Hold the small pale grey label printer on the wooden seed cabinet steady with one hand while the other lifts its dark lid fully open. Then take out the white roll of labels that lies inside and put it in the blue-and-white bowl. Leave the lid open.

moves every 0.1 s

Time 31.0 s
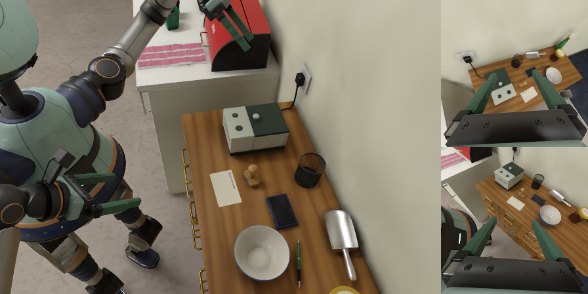C552 R454651337554565553573494432080e403661256 L522628434566567467482471406080e450640491

R500500500500500500496 L500500500500500500496
R504502505 L501505500500503498500
R509505512502499499488 L502514501500506495492
R517509523504499498500 L503523504500510492500
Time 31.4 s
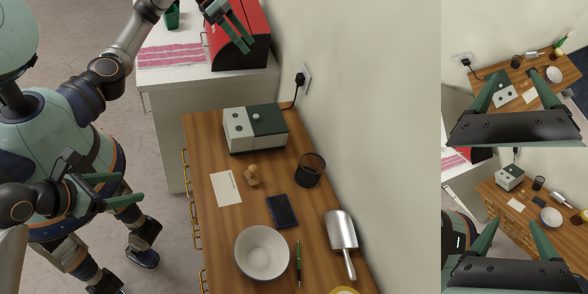C552 R457653340555564554573495432066e405662258 L523633434567564462474473407070e444640493

R525514532505498497488 L503529504500513490495
R530517538505498496500 L504533504499514489500
R532517540506498496489 L504535503499514489494
R532517541506498496500 L504535503500515489500
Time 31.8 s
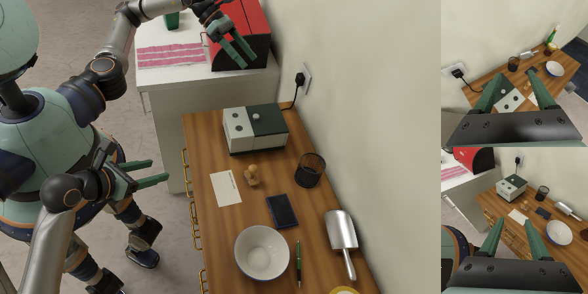C552 R470660357556556561575497434046e415670266 L524647435567552447451478416059e427645496

R532518542506498496489 L503535503500515489495
R532518541506498496500 L503535504500515489500
R533518541507498496488 L503536504501515489495
R533517541507498496500 L504537504501515489500
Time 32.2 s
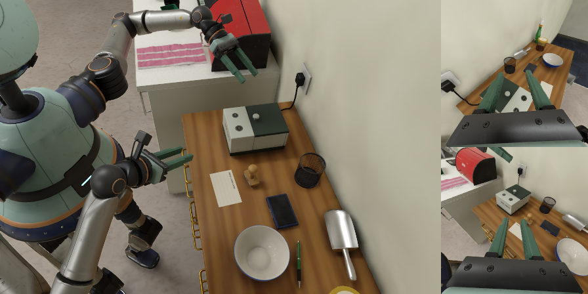C552 R485668376556547568578498437025e423678279 L526662437561541432430488430049e422655496

R533518542506498496488 L504539504501515489496e506530496
R533518541506498496500 L504541505501515489500e509530495
R533518540506498496492 L505543506500515489500
R532518539506499496500 L507543507500513490500
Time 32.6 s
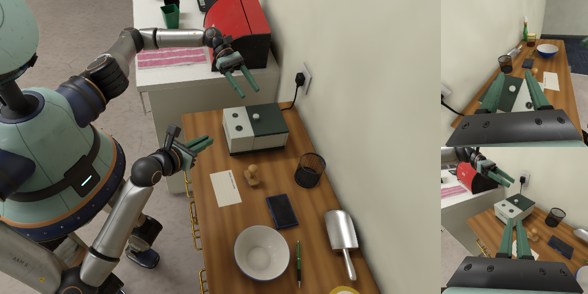C552 R499676394556538573580499440006e428684294 L528679440551531419415500447045e426668494

R530519538506499496494 L509542508501512491500
R528522535506498496500 L508536508501510493500
R526524532505498497500 L507526507501506495500
R523527529505499497500 L504515504501503497500
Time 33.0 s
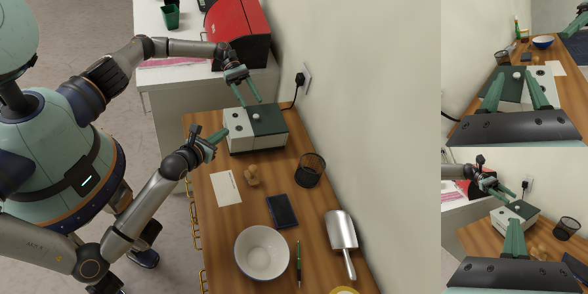C552 R510686410555529578582500442000e431687309 L532693443543526414410509458045e434673492

R519528526504499497500 L501506502
R515525520503499498500 L500501500
R512520514502500499500
R507513508
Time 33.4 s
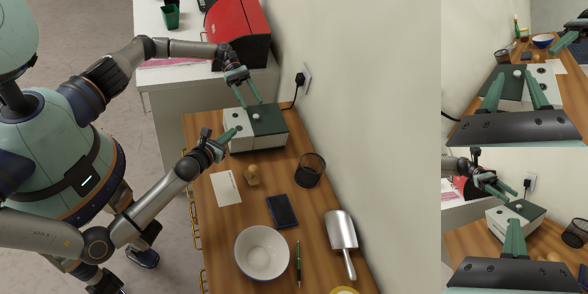C552 R516696418555525579582500443000e432687319 L532694443543527414410510458045e435673491

R503506503501500500500
hold
hold
hold
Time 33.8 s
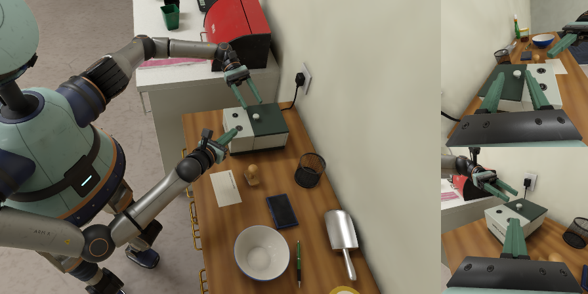C552 R517697418555524580582500443000e432688320 L532694443543527414410510458045e435673491

Re502497497
Re505492494
R500499500e506489493
R500503503501500499500e504492497 L501502497500500500497
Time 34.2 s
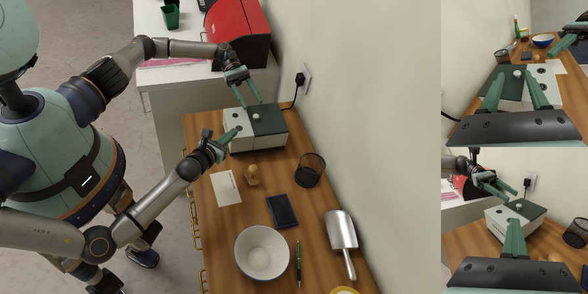C552 R517697418555524580582500443000e434685318 L532694443543527414410510458045e435673491

R501510506503500498500e500499505 L502506491
R503512506504500497500e500499506 L503507489
R502507504e505490501 L502504494
Re508484496 L501502498
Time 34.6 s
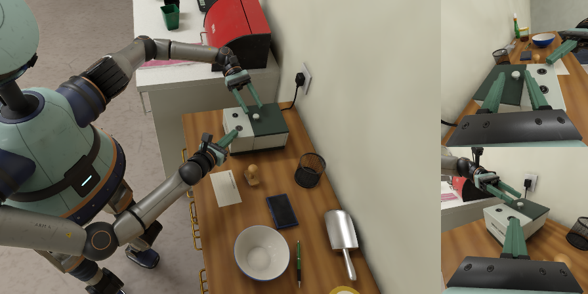C552 R518700420556519580582499443000e435682320 L533696439543527414410510458042e436674491

Re507485496
Re505488497
hold
Re502494499
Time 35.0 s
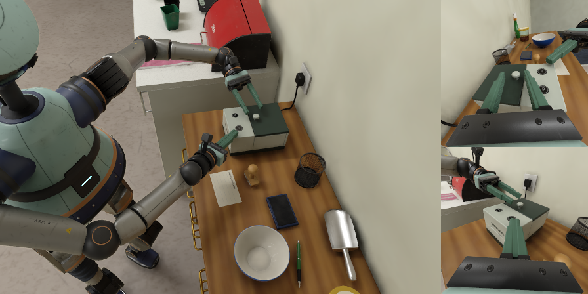C552 R518700420556519580582500443000e437678318 L533696439543527414410510458042e436674491

hold
hold
Re501497500 L500500500500501500497
R500506501501500500500 L502504494
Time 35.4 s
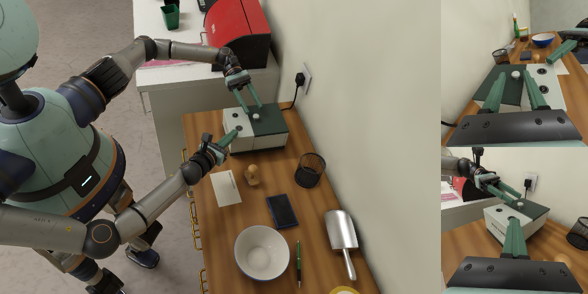C552 R518701420556519580582499443000e438676318 L533696439542527413409510459039e436674491

R501513502502500499500 L505508487
R501512502e492517508 L504507489
R500509500e500501502
Re502495499 L501501500
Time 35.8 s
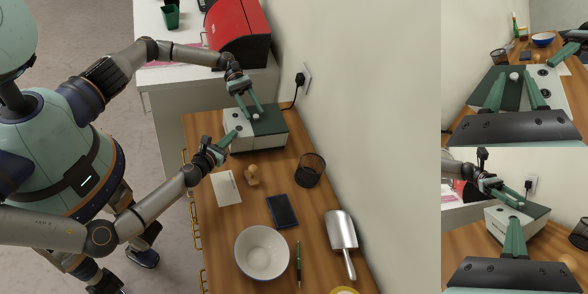C552 R517702421556515581582500443000e435682321 L534698435542526413409510459039e438674491

hold
Re503495499
hold
Re503494499
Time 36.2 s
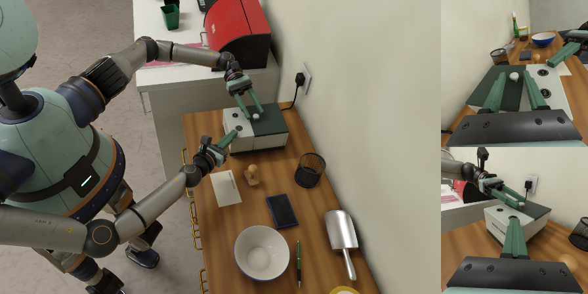C552 R517702421556515581582500443000e436681321 L534698435542526413409510459039e438674491

hold
hold
Re502494500 L501501500
hold
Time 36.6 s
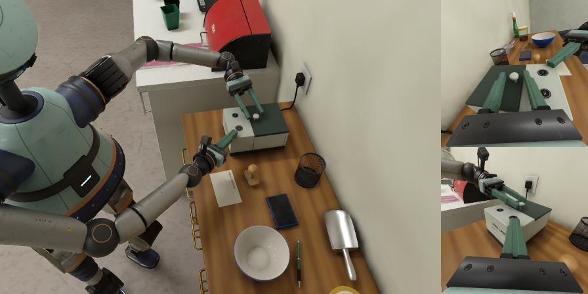C552 R517702421556515581582500443000e436679320 L534698435542526413409510459039e438674491

Re503493500
R502508498
R502508498498501501500e503494499
R502508498e503494500
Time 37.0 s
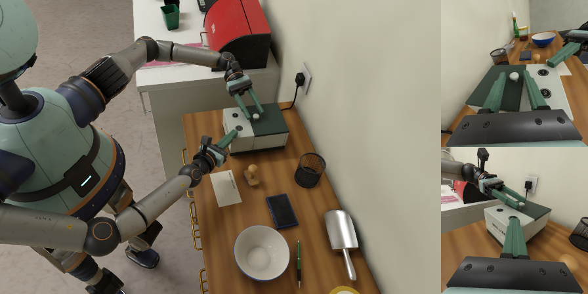C552 R517702421556515581582500443000e437678320 L534698435542526413409510459039e438674491

Re503494500
R502509498 L501501500500500500497
R501513498 L503503496
R501519497 L504505492500500500464
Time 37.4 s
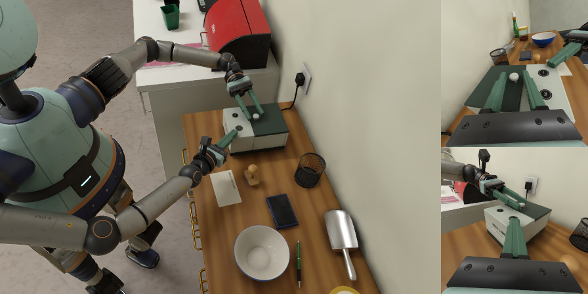C552 R517702421556514582583500444000e437677321 L535699434542526413409510459032e438674490

R502520497 L504505494
R503520496
R503520495
hold
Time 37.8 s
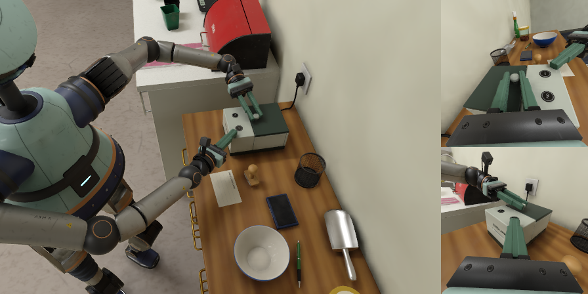C552 R517702422556512582583500444000e437678321 L536699434543526414410511458020e439674490

hold
L501503498494501498500
L501503498489502495500
L502503499487502494500e501526488
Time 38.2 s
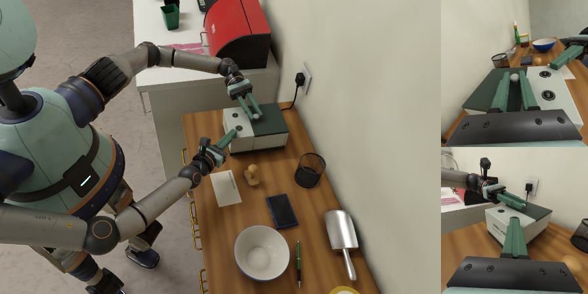C552 R517702422556512582583500444000e437678321 L536699434543514411410511458021e439678489

L502503499487501495500e502531484
L502503499486501495500e502539476
L502503499486501495500e505538474
L502500499486501495500
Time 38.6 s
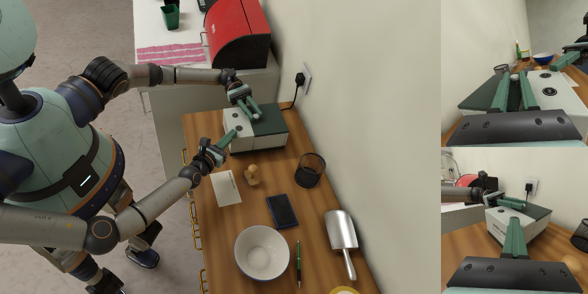C552 R517702422556512582583500444000e437678321 L536698434542492410410512457021e440693480

L502497499487501495500
L501496500489500495500e504516485
L500498500491500495500e503515486
L500499500
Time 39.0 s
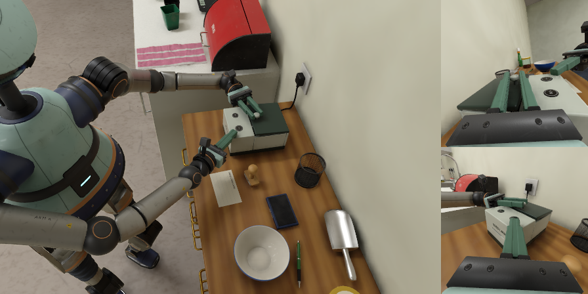C552 R517702422556512582583500444000e437678321 L536696435542484410411510457020e441698476

L500499499493500497500
L500501498497501502500
L500502498502501509500
L501500498507501514500
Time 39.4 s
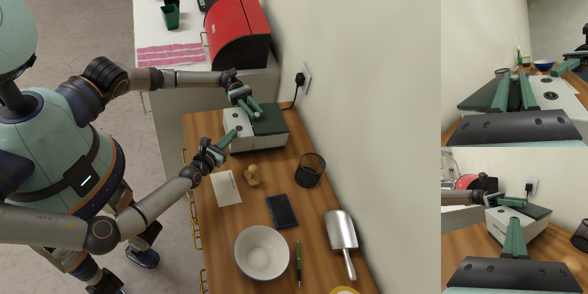C552 R517702422556512582583500444000e437678321 L536696434543490410410506457021e441696477

L501499498509502515500
L500499498506502511500
hold
hold
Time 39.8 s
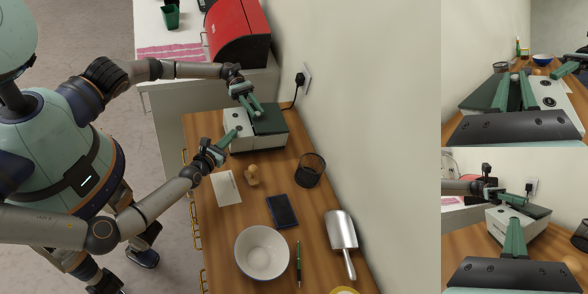C552 R517702422556512582583500444000e437678321 L537695434542501409409499458020e440689483

L502497499500500508500
L505493501500500514500
L507490502499499517500
L508489502498499518500
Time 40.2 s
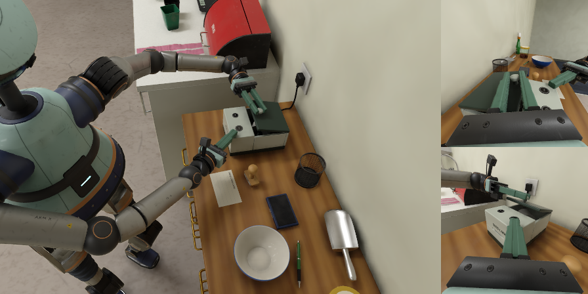C552 R517702422556512582583500444000e437678321 L539692434541510409411481457021e442683486

L510489502498499518500
L511489503497499518500
L512490503496499518500
L513490503496499518500
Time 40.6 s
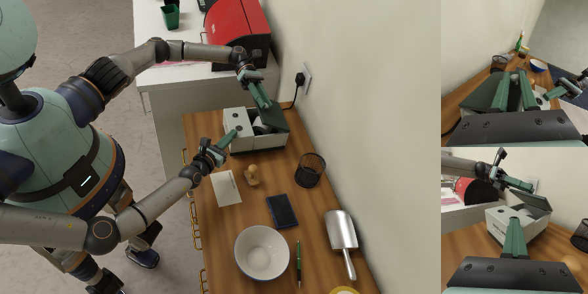C552 R517702422556512582583500444000e437678321 L543687435538517409420457459021e448673488

L513491503497499518500
L514492504497499518500
L514493505496499517500e522464498
L515493505496499517500e525457495
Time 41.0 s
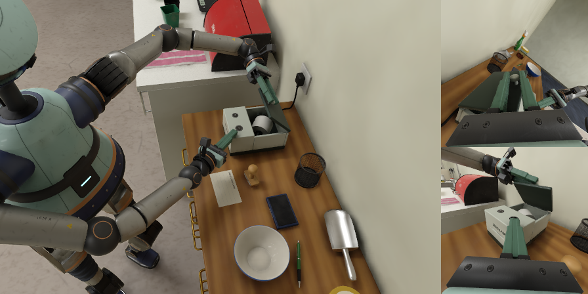C552 R517702422556512582583500444000e437678321 L548683436533521408435435461021e457661488

L515494504497499516500
L514494504498499514510
L510496503499499508503
L505501501500500503510
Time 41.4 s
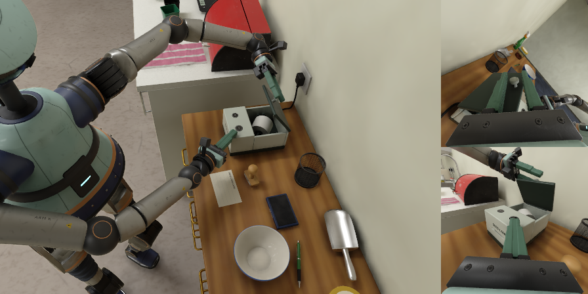C552 R517702421556512582583500444000e437678321 L552681437530524407447424463026e466650483

L503503501500500501500
hold
hold
L501502502
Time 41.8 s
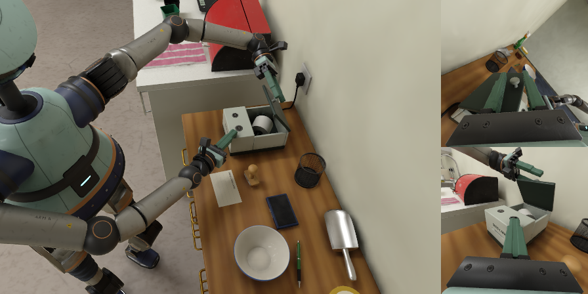C552 R517702422556512582583500444000e437678321 L552681437529524408447424463036e466649483

L499500508502497503500
L496498515505493506500
L494495519507490508500e471522515
L493492518510489508500e472516512
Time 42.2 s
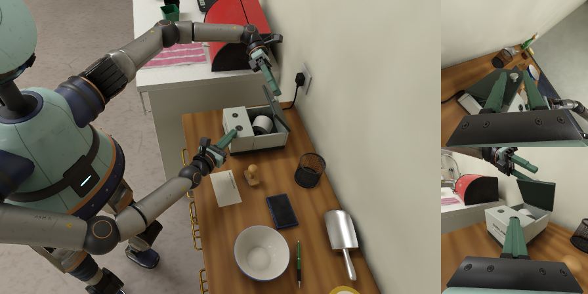C552 R517702422556512582583500444000e437678321 L549679443537534414458424451036e458656488

L492490511513489506500e475510510
L491485503514489504500e479507508
L490485499515490504500
L491486498515491504503
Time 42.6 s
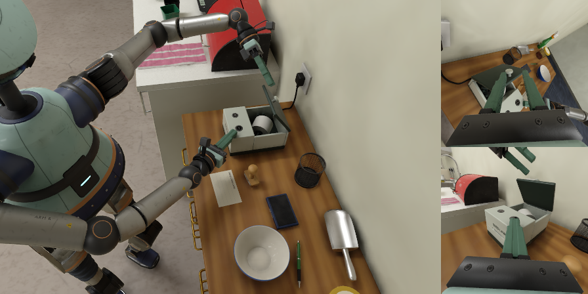C552 R517702422556512582583500444000e437678321 L544671444548554431471435430036e448660491

L490492497515491505500
L487498495515491506500
L485506493514491507500
L484513492514491508507
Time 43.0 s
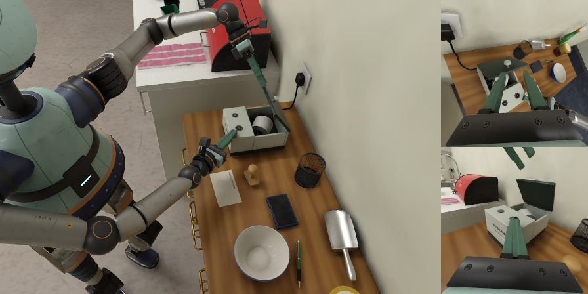C552 R517702422556512582583500444000e437678321 L537671442551571452487451414043e446658492

L487518492514492509500
L491519492514492509505
L499519494514492508500
L507519496514493508505
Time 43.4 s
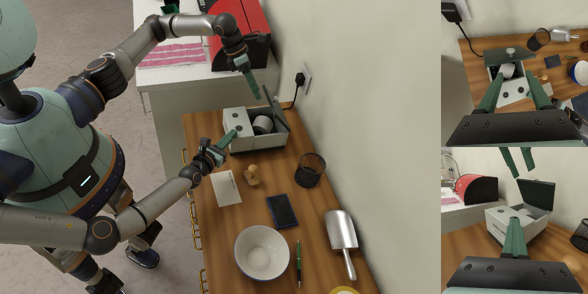C552 R517702422556512582583500444000e437678321 L534679439546585475503471404055e450654491

L513521497515493509500
L516520498515493509506
L520516499514494508500
L523511501512495507503
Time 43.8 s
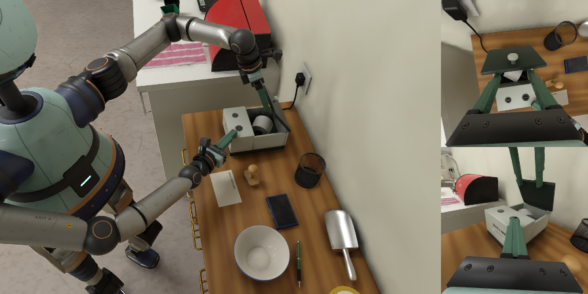C552 R517702422556512582583500444000e437678321 L541685438537593499515493401065e465648484

L525502504508496505500
L527493507504498502500
L530492508502500500500
L531496507
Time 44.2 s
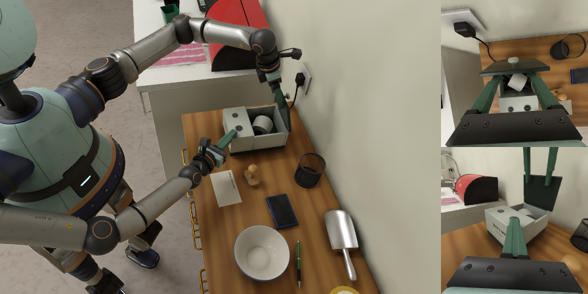C552 R517702422556512582583500444000e437678321 L553683440534594506518500402065e475645476

L528499506e512491487
L524502505e510494489
L521503505e509496490
L517505504
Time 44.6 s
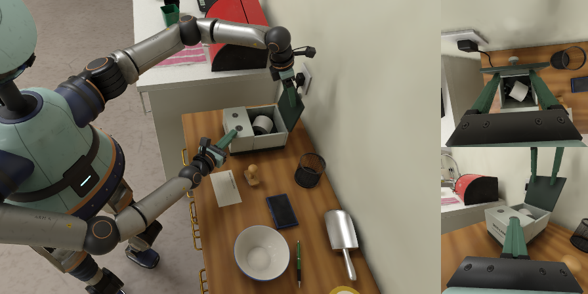C552 R517702422556512582583500444000e437678321 L562683442534594506518500402065e480642471

L510503502
hold
L502502501
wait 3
L503503501
L504504501
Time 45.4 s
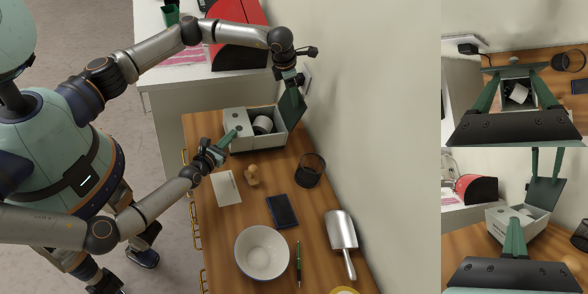C552 R517702422556512582583500444000e437678321 L563683442534594506518500402065e481642470

L505504501
L505504501500500500500
hold
hold
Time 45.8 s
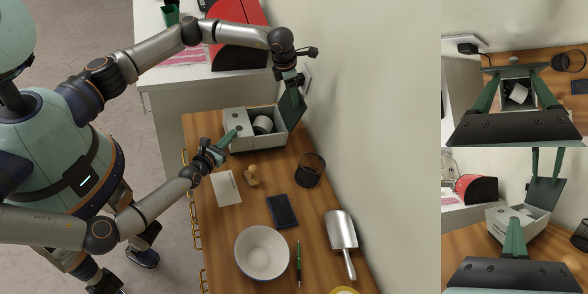C552 R517702422556512582583500444000e437678321 L564683442534594506519500402065e481642469

R501512494 L498506500500503500503
R499503491 L490508497500506500504
R494489488 L480511495500510500500
R487475487496501503513 L474511493500513500500
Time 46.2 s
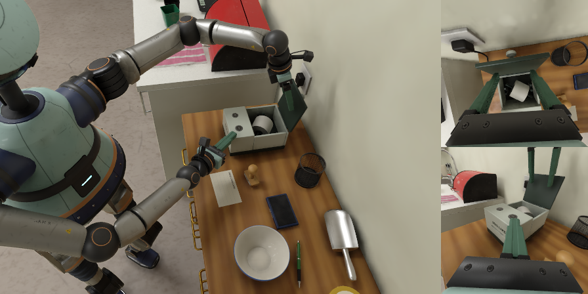C552 R516701418557516581582500443000e437677315 L559686441534594504510500401069e477644474

R479473481494502505500e501483464 L475512493499515500500
R473481474492504507529e499482461 L479514493499516500500
R469490470490506509500e497480462 L483515495500517500500
R467496469489506511528e496479467 L485514495500516501500
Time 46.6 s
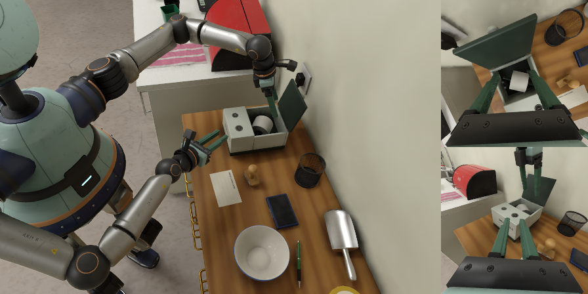C552 R505692408559531574578501437026e436670299 L549692438534594495486500401069e470647480

R467498469489506511500 L487514496500516501500
R467498469488506511526 L489514497500515500500
R465498467488507511500 L491512497499513500500
R466499468488507511521 L494508498499510500500
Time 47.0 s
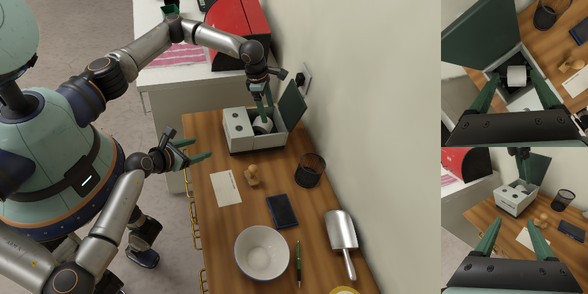C552 R490690394560552561571501429061e434659288 L544698436532594488464500407069e466649483

R468499469489506511500e495473486 L497504499500505500500
R470498471490506510511e495476488 L499502500
R476499477492505508500e495482492
R484499485494503506500e497486495
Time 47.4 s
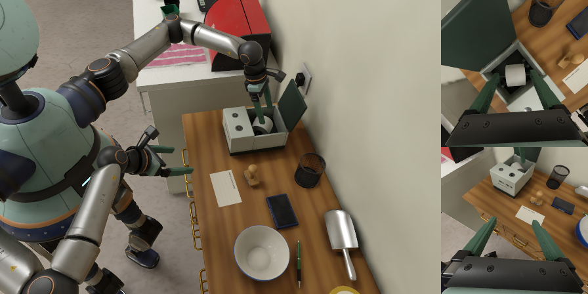C552 R477689382556568547564500423080e432649282 L543698436532594486460500408069e465649484

R492500493e499495499
R498500498e500499501
hold
hold
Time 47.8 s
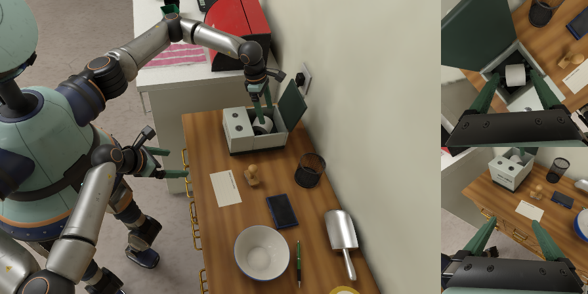C552 R475689380555571545563500423080e432648282 L543699436532594486460500408069e465648484

hold
hold
L499499500
L498499500
L499499499
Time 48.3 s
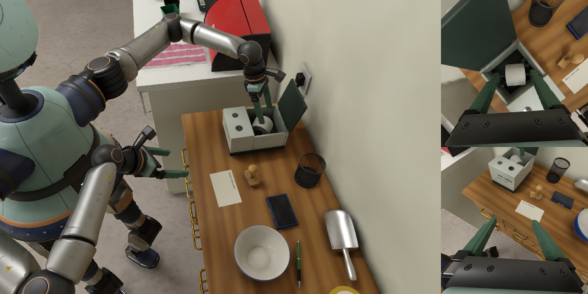C552 R475689380555571545563500423080e432648282 L543698436531594486460500408069e465648484

hold
hold
L500501500
L498507501
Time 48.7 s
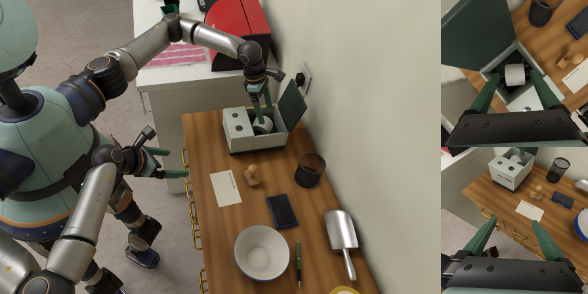C552 R475689380555571545563500423080e432648282 L543699436532594486460500408069e465648484

L496514502
L497521501
L499524501
L500520501
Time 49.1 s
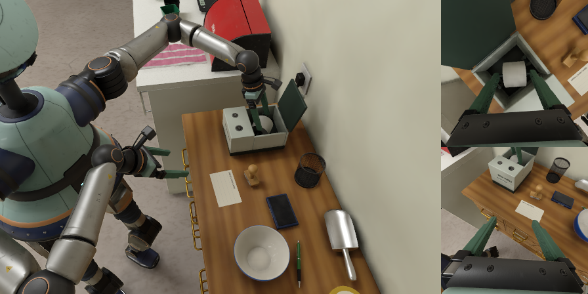C552 R475689380555571545563500423080e432648282 L542708436531594486460500408069e464649485

L500514501
L500507500
hold
hold
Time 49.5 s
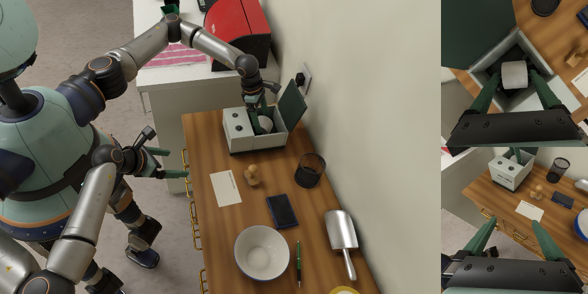C552 R475689380555571545563500423080e432648282 L542710436531594486460500408069e464649485

L500500500500500500478
hold
hold
hold
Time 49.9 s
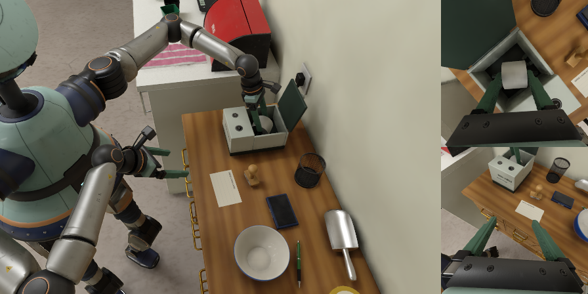C552 R475689380555571545563500423080e432648282 L542710436531594486460500408052e464649485

hold
hold
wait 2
L500491500
L500481500
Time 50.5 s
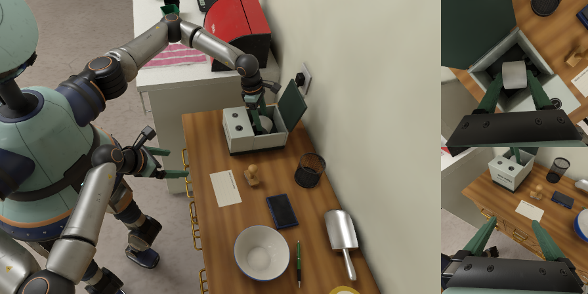C552 R475689380555571545563500423080e432648282 L542709437531594486460500408050e464649485

L501467499
L500457498
L500450496
L500449491500501500500
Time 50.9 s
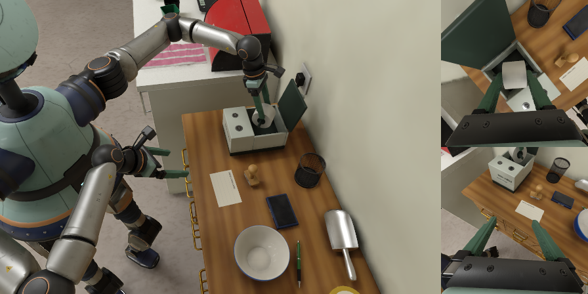C552 R475689380555571545563500423080e432648282 L542692436532594486460500408050e465648484

L499456477500502500500
L497467463500503500500
L497481452499504499500
L497493446499505499500
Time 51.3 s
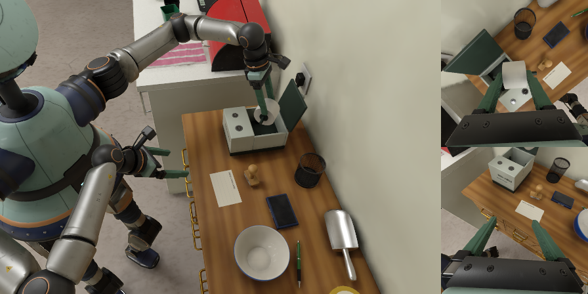C552 R475689380555571545563500423080e432648282 L541677421532594485456500410050e473644478

L496499445499505499500e522490477
L496500444499505499500e522487474
L496499444499504499500e522488471
L496499444499504499500e522490468
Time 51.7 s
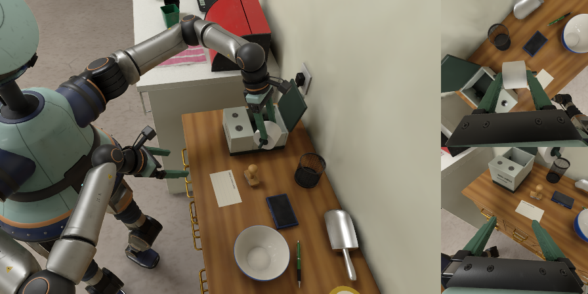C552 R475689380555571545563500423080e432648282 L539677397531593482450500413050e483640466

L496500445499505499500e521492466
L497500446500505499500e519492464
L496500444500505499500e518492460
L496499444499505499500e515493459
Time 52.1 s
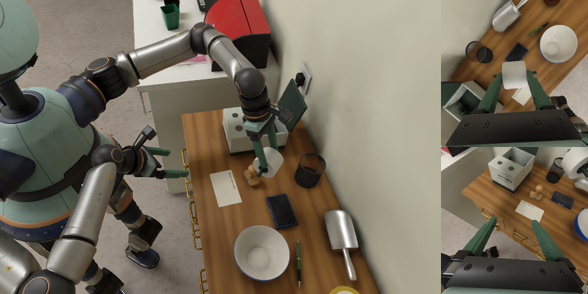C552 R475689380555571545563500423080e432648282 L537677372531593479444500417050e492636450

L496499445499505499500e512493458
L496500446499504499500
L496500445499504499500
L496500445499505499500
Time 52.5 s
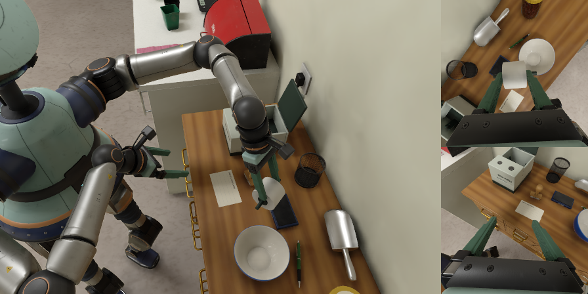C552 R475689380555571545563500423080e432648282 L535677348530592476438500421050e496633430

L495504447499505499500
L496510452499504499500
L497522461499503499500
L498531474500502499500
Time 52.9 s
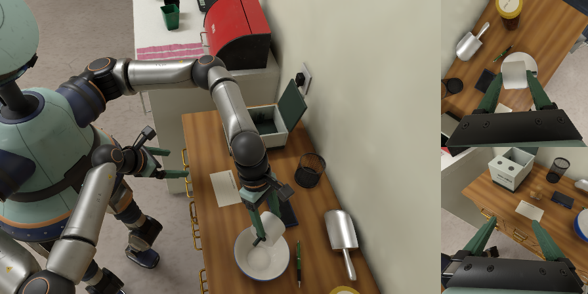C552 R475689380555571545563500423080e432648282 L533682327529592474433500425050e496636411

L499530487
L500523496
L500512500
hold
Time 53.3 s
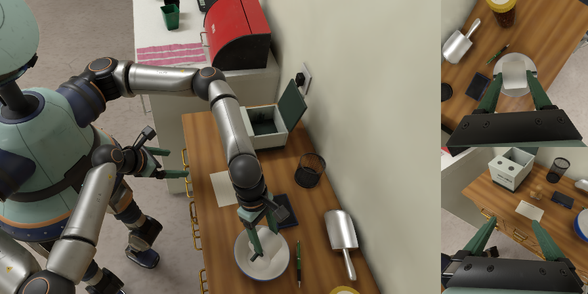C552 R475689380555571545563500423080e432648282 L533692323529592474433500426050e497640408

hold
hold
L500509501
L500520502
L499533502
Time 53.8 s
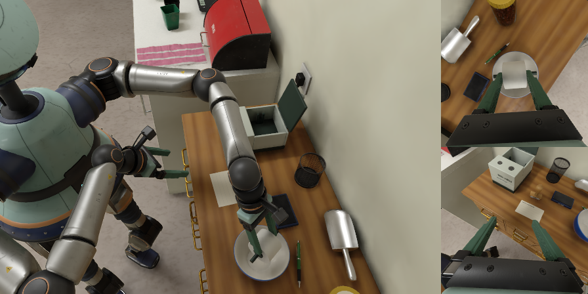C552 R475689380555571545563500423080e432648282 L533697324529592474433500426050e497642409

L500537502
L500533502
L499525502
L499517501
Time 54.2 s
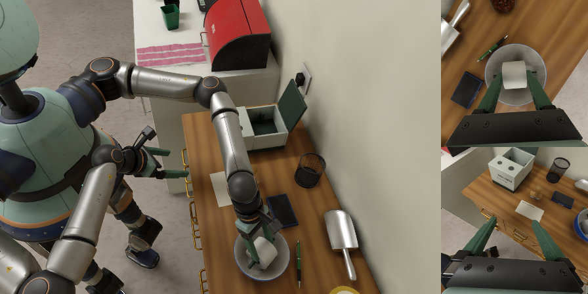C552 R475689380555571545563500423080e432648282 L532711324529592473433500426050e497649409

L500511501
L500506500
hold
hold
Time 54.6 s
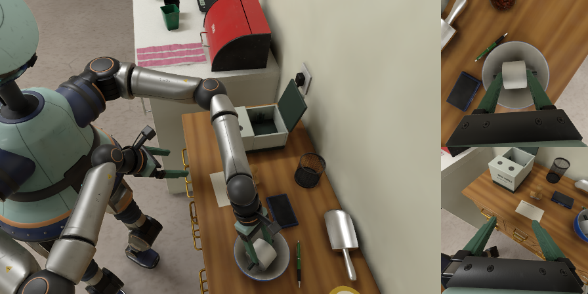C552 R475689380555570545563500423080e432648282 L532713324529592473433500426050e497650409

L500502500500500500516
L500499501
L498491503
L495481505500500500509e501486506
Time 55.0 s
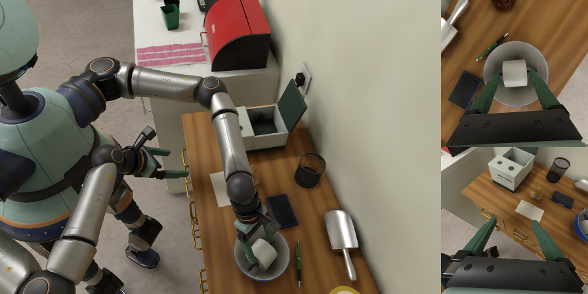C552 R475689380555571545563500423080e432648282 L532711325529592473433500426070e498650410

L491472507
L488464510500500500506
L487459511
L487459512500501501503
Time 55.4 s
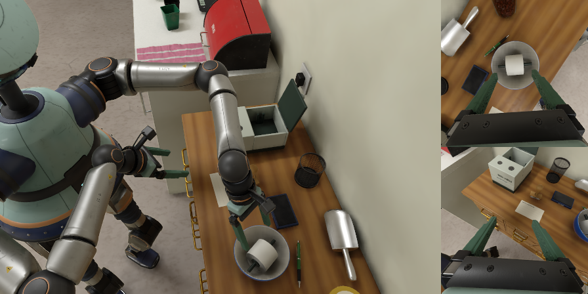C552 R475689380555571545563500423080e432648282 L527695330530591473433500426080e498641416

L489468509
L493479505
L497489502
hold
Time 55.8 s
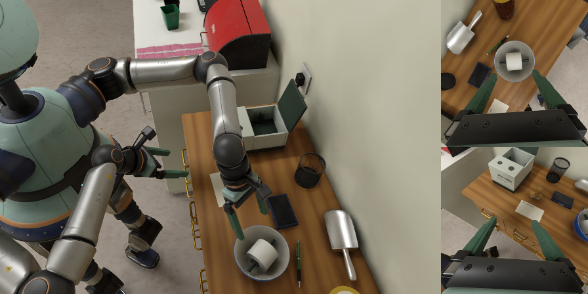C552 R475689380555571545563500423080e432648282 L524687332529592473432499427080e497637419

hold
hold
hold
hold
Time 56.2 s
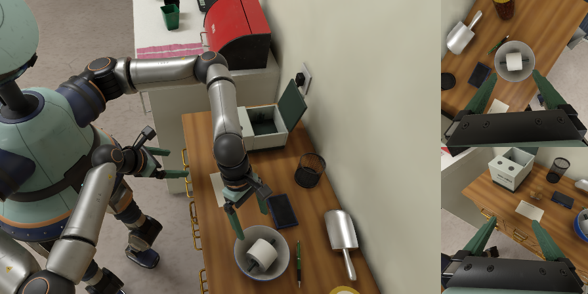C552 R475689380555571545563500423080e432648282 L524687332529592473432499427080e497637419

hold
hold
hold
hold
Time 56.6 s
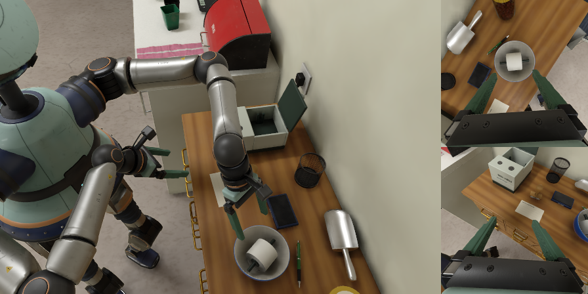C552 R475689380555571545563500423080e432648282 L524687332529592473432499427080e497637419

done
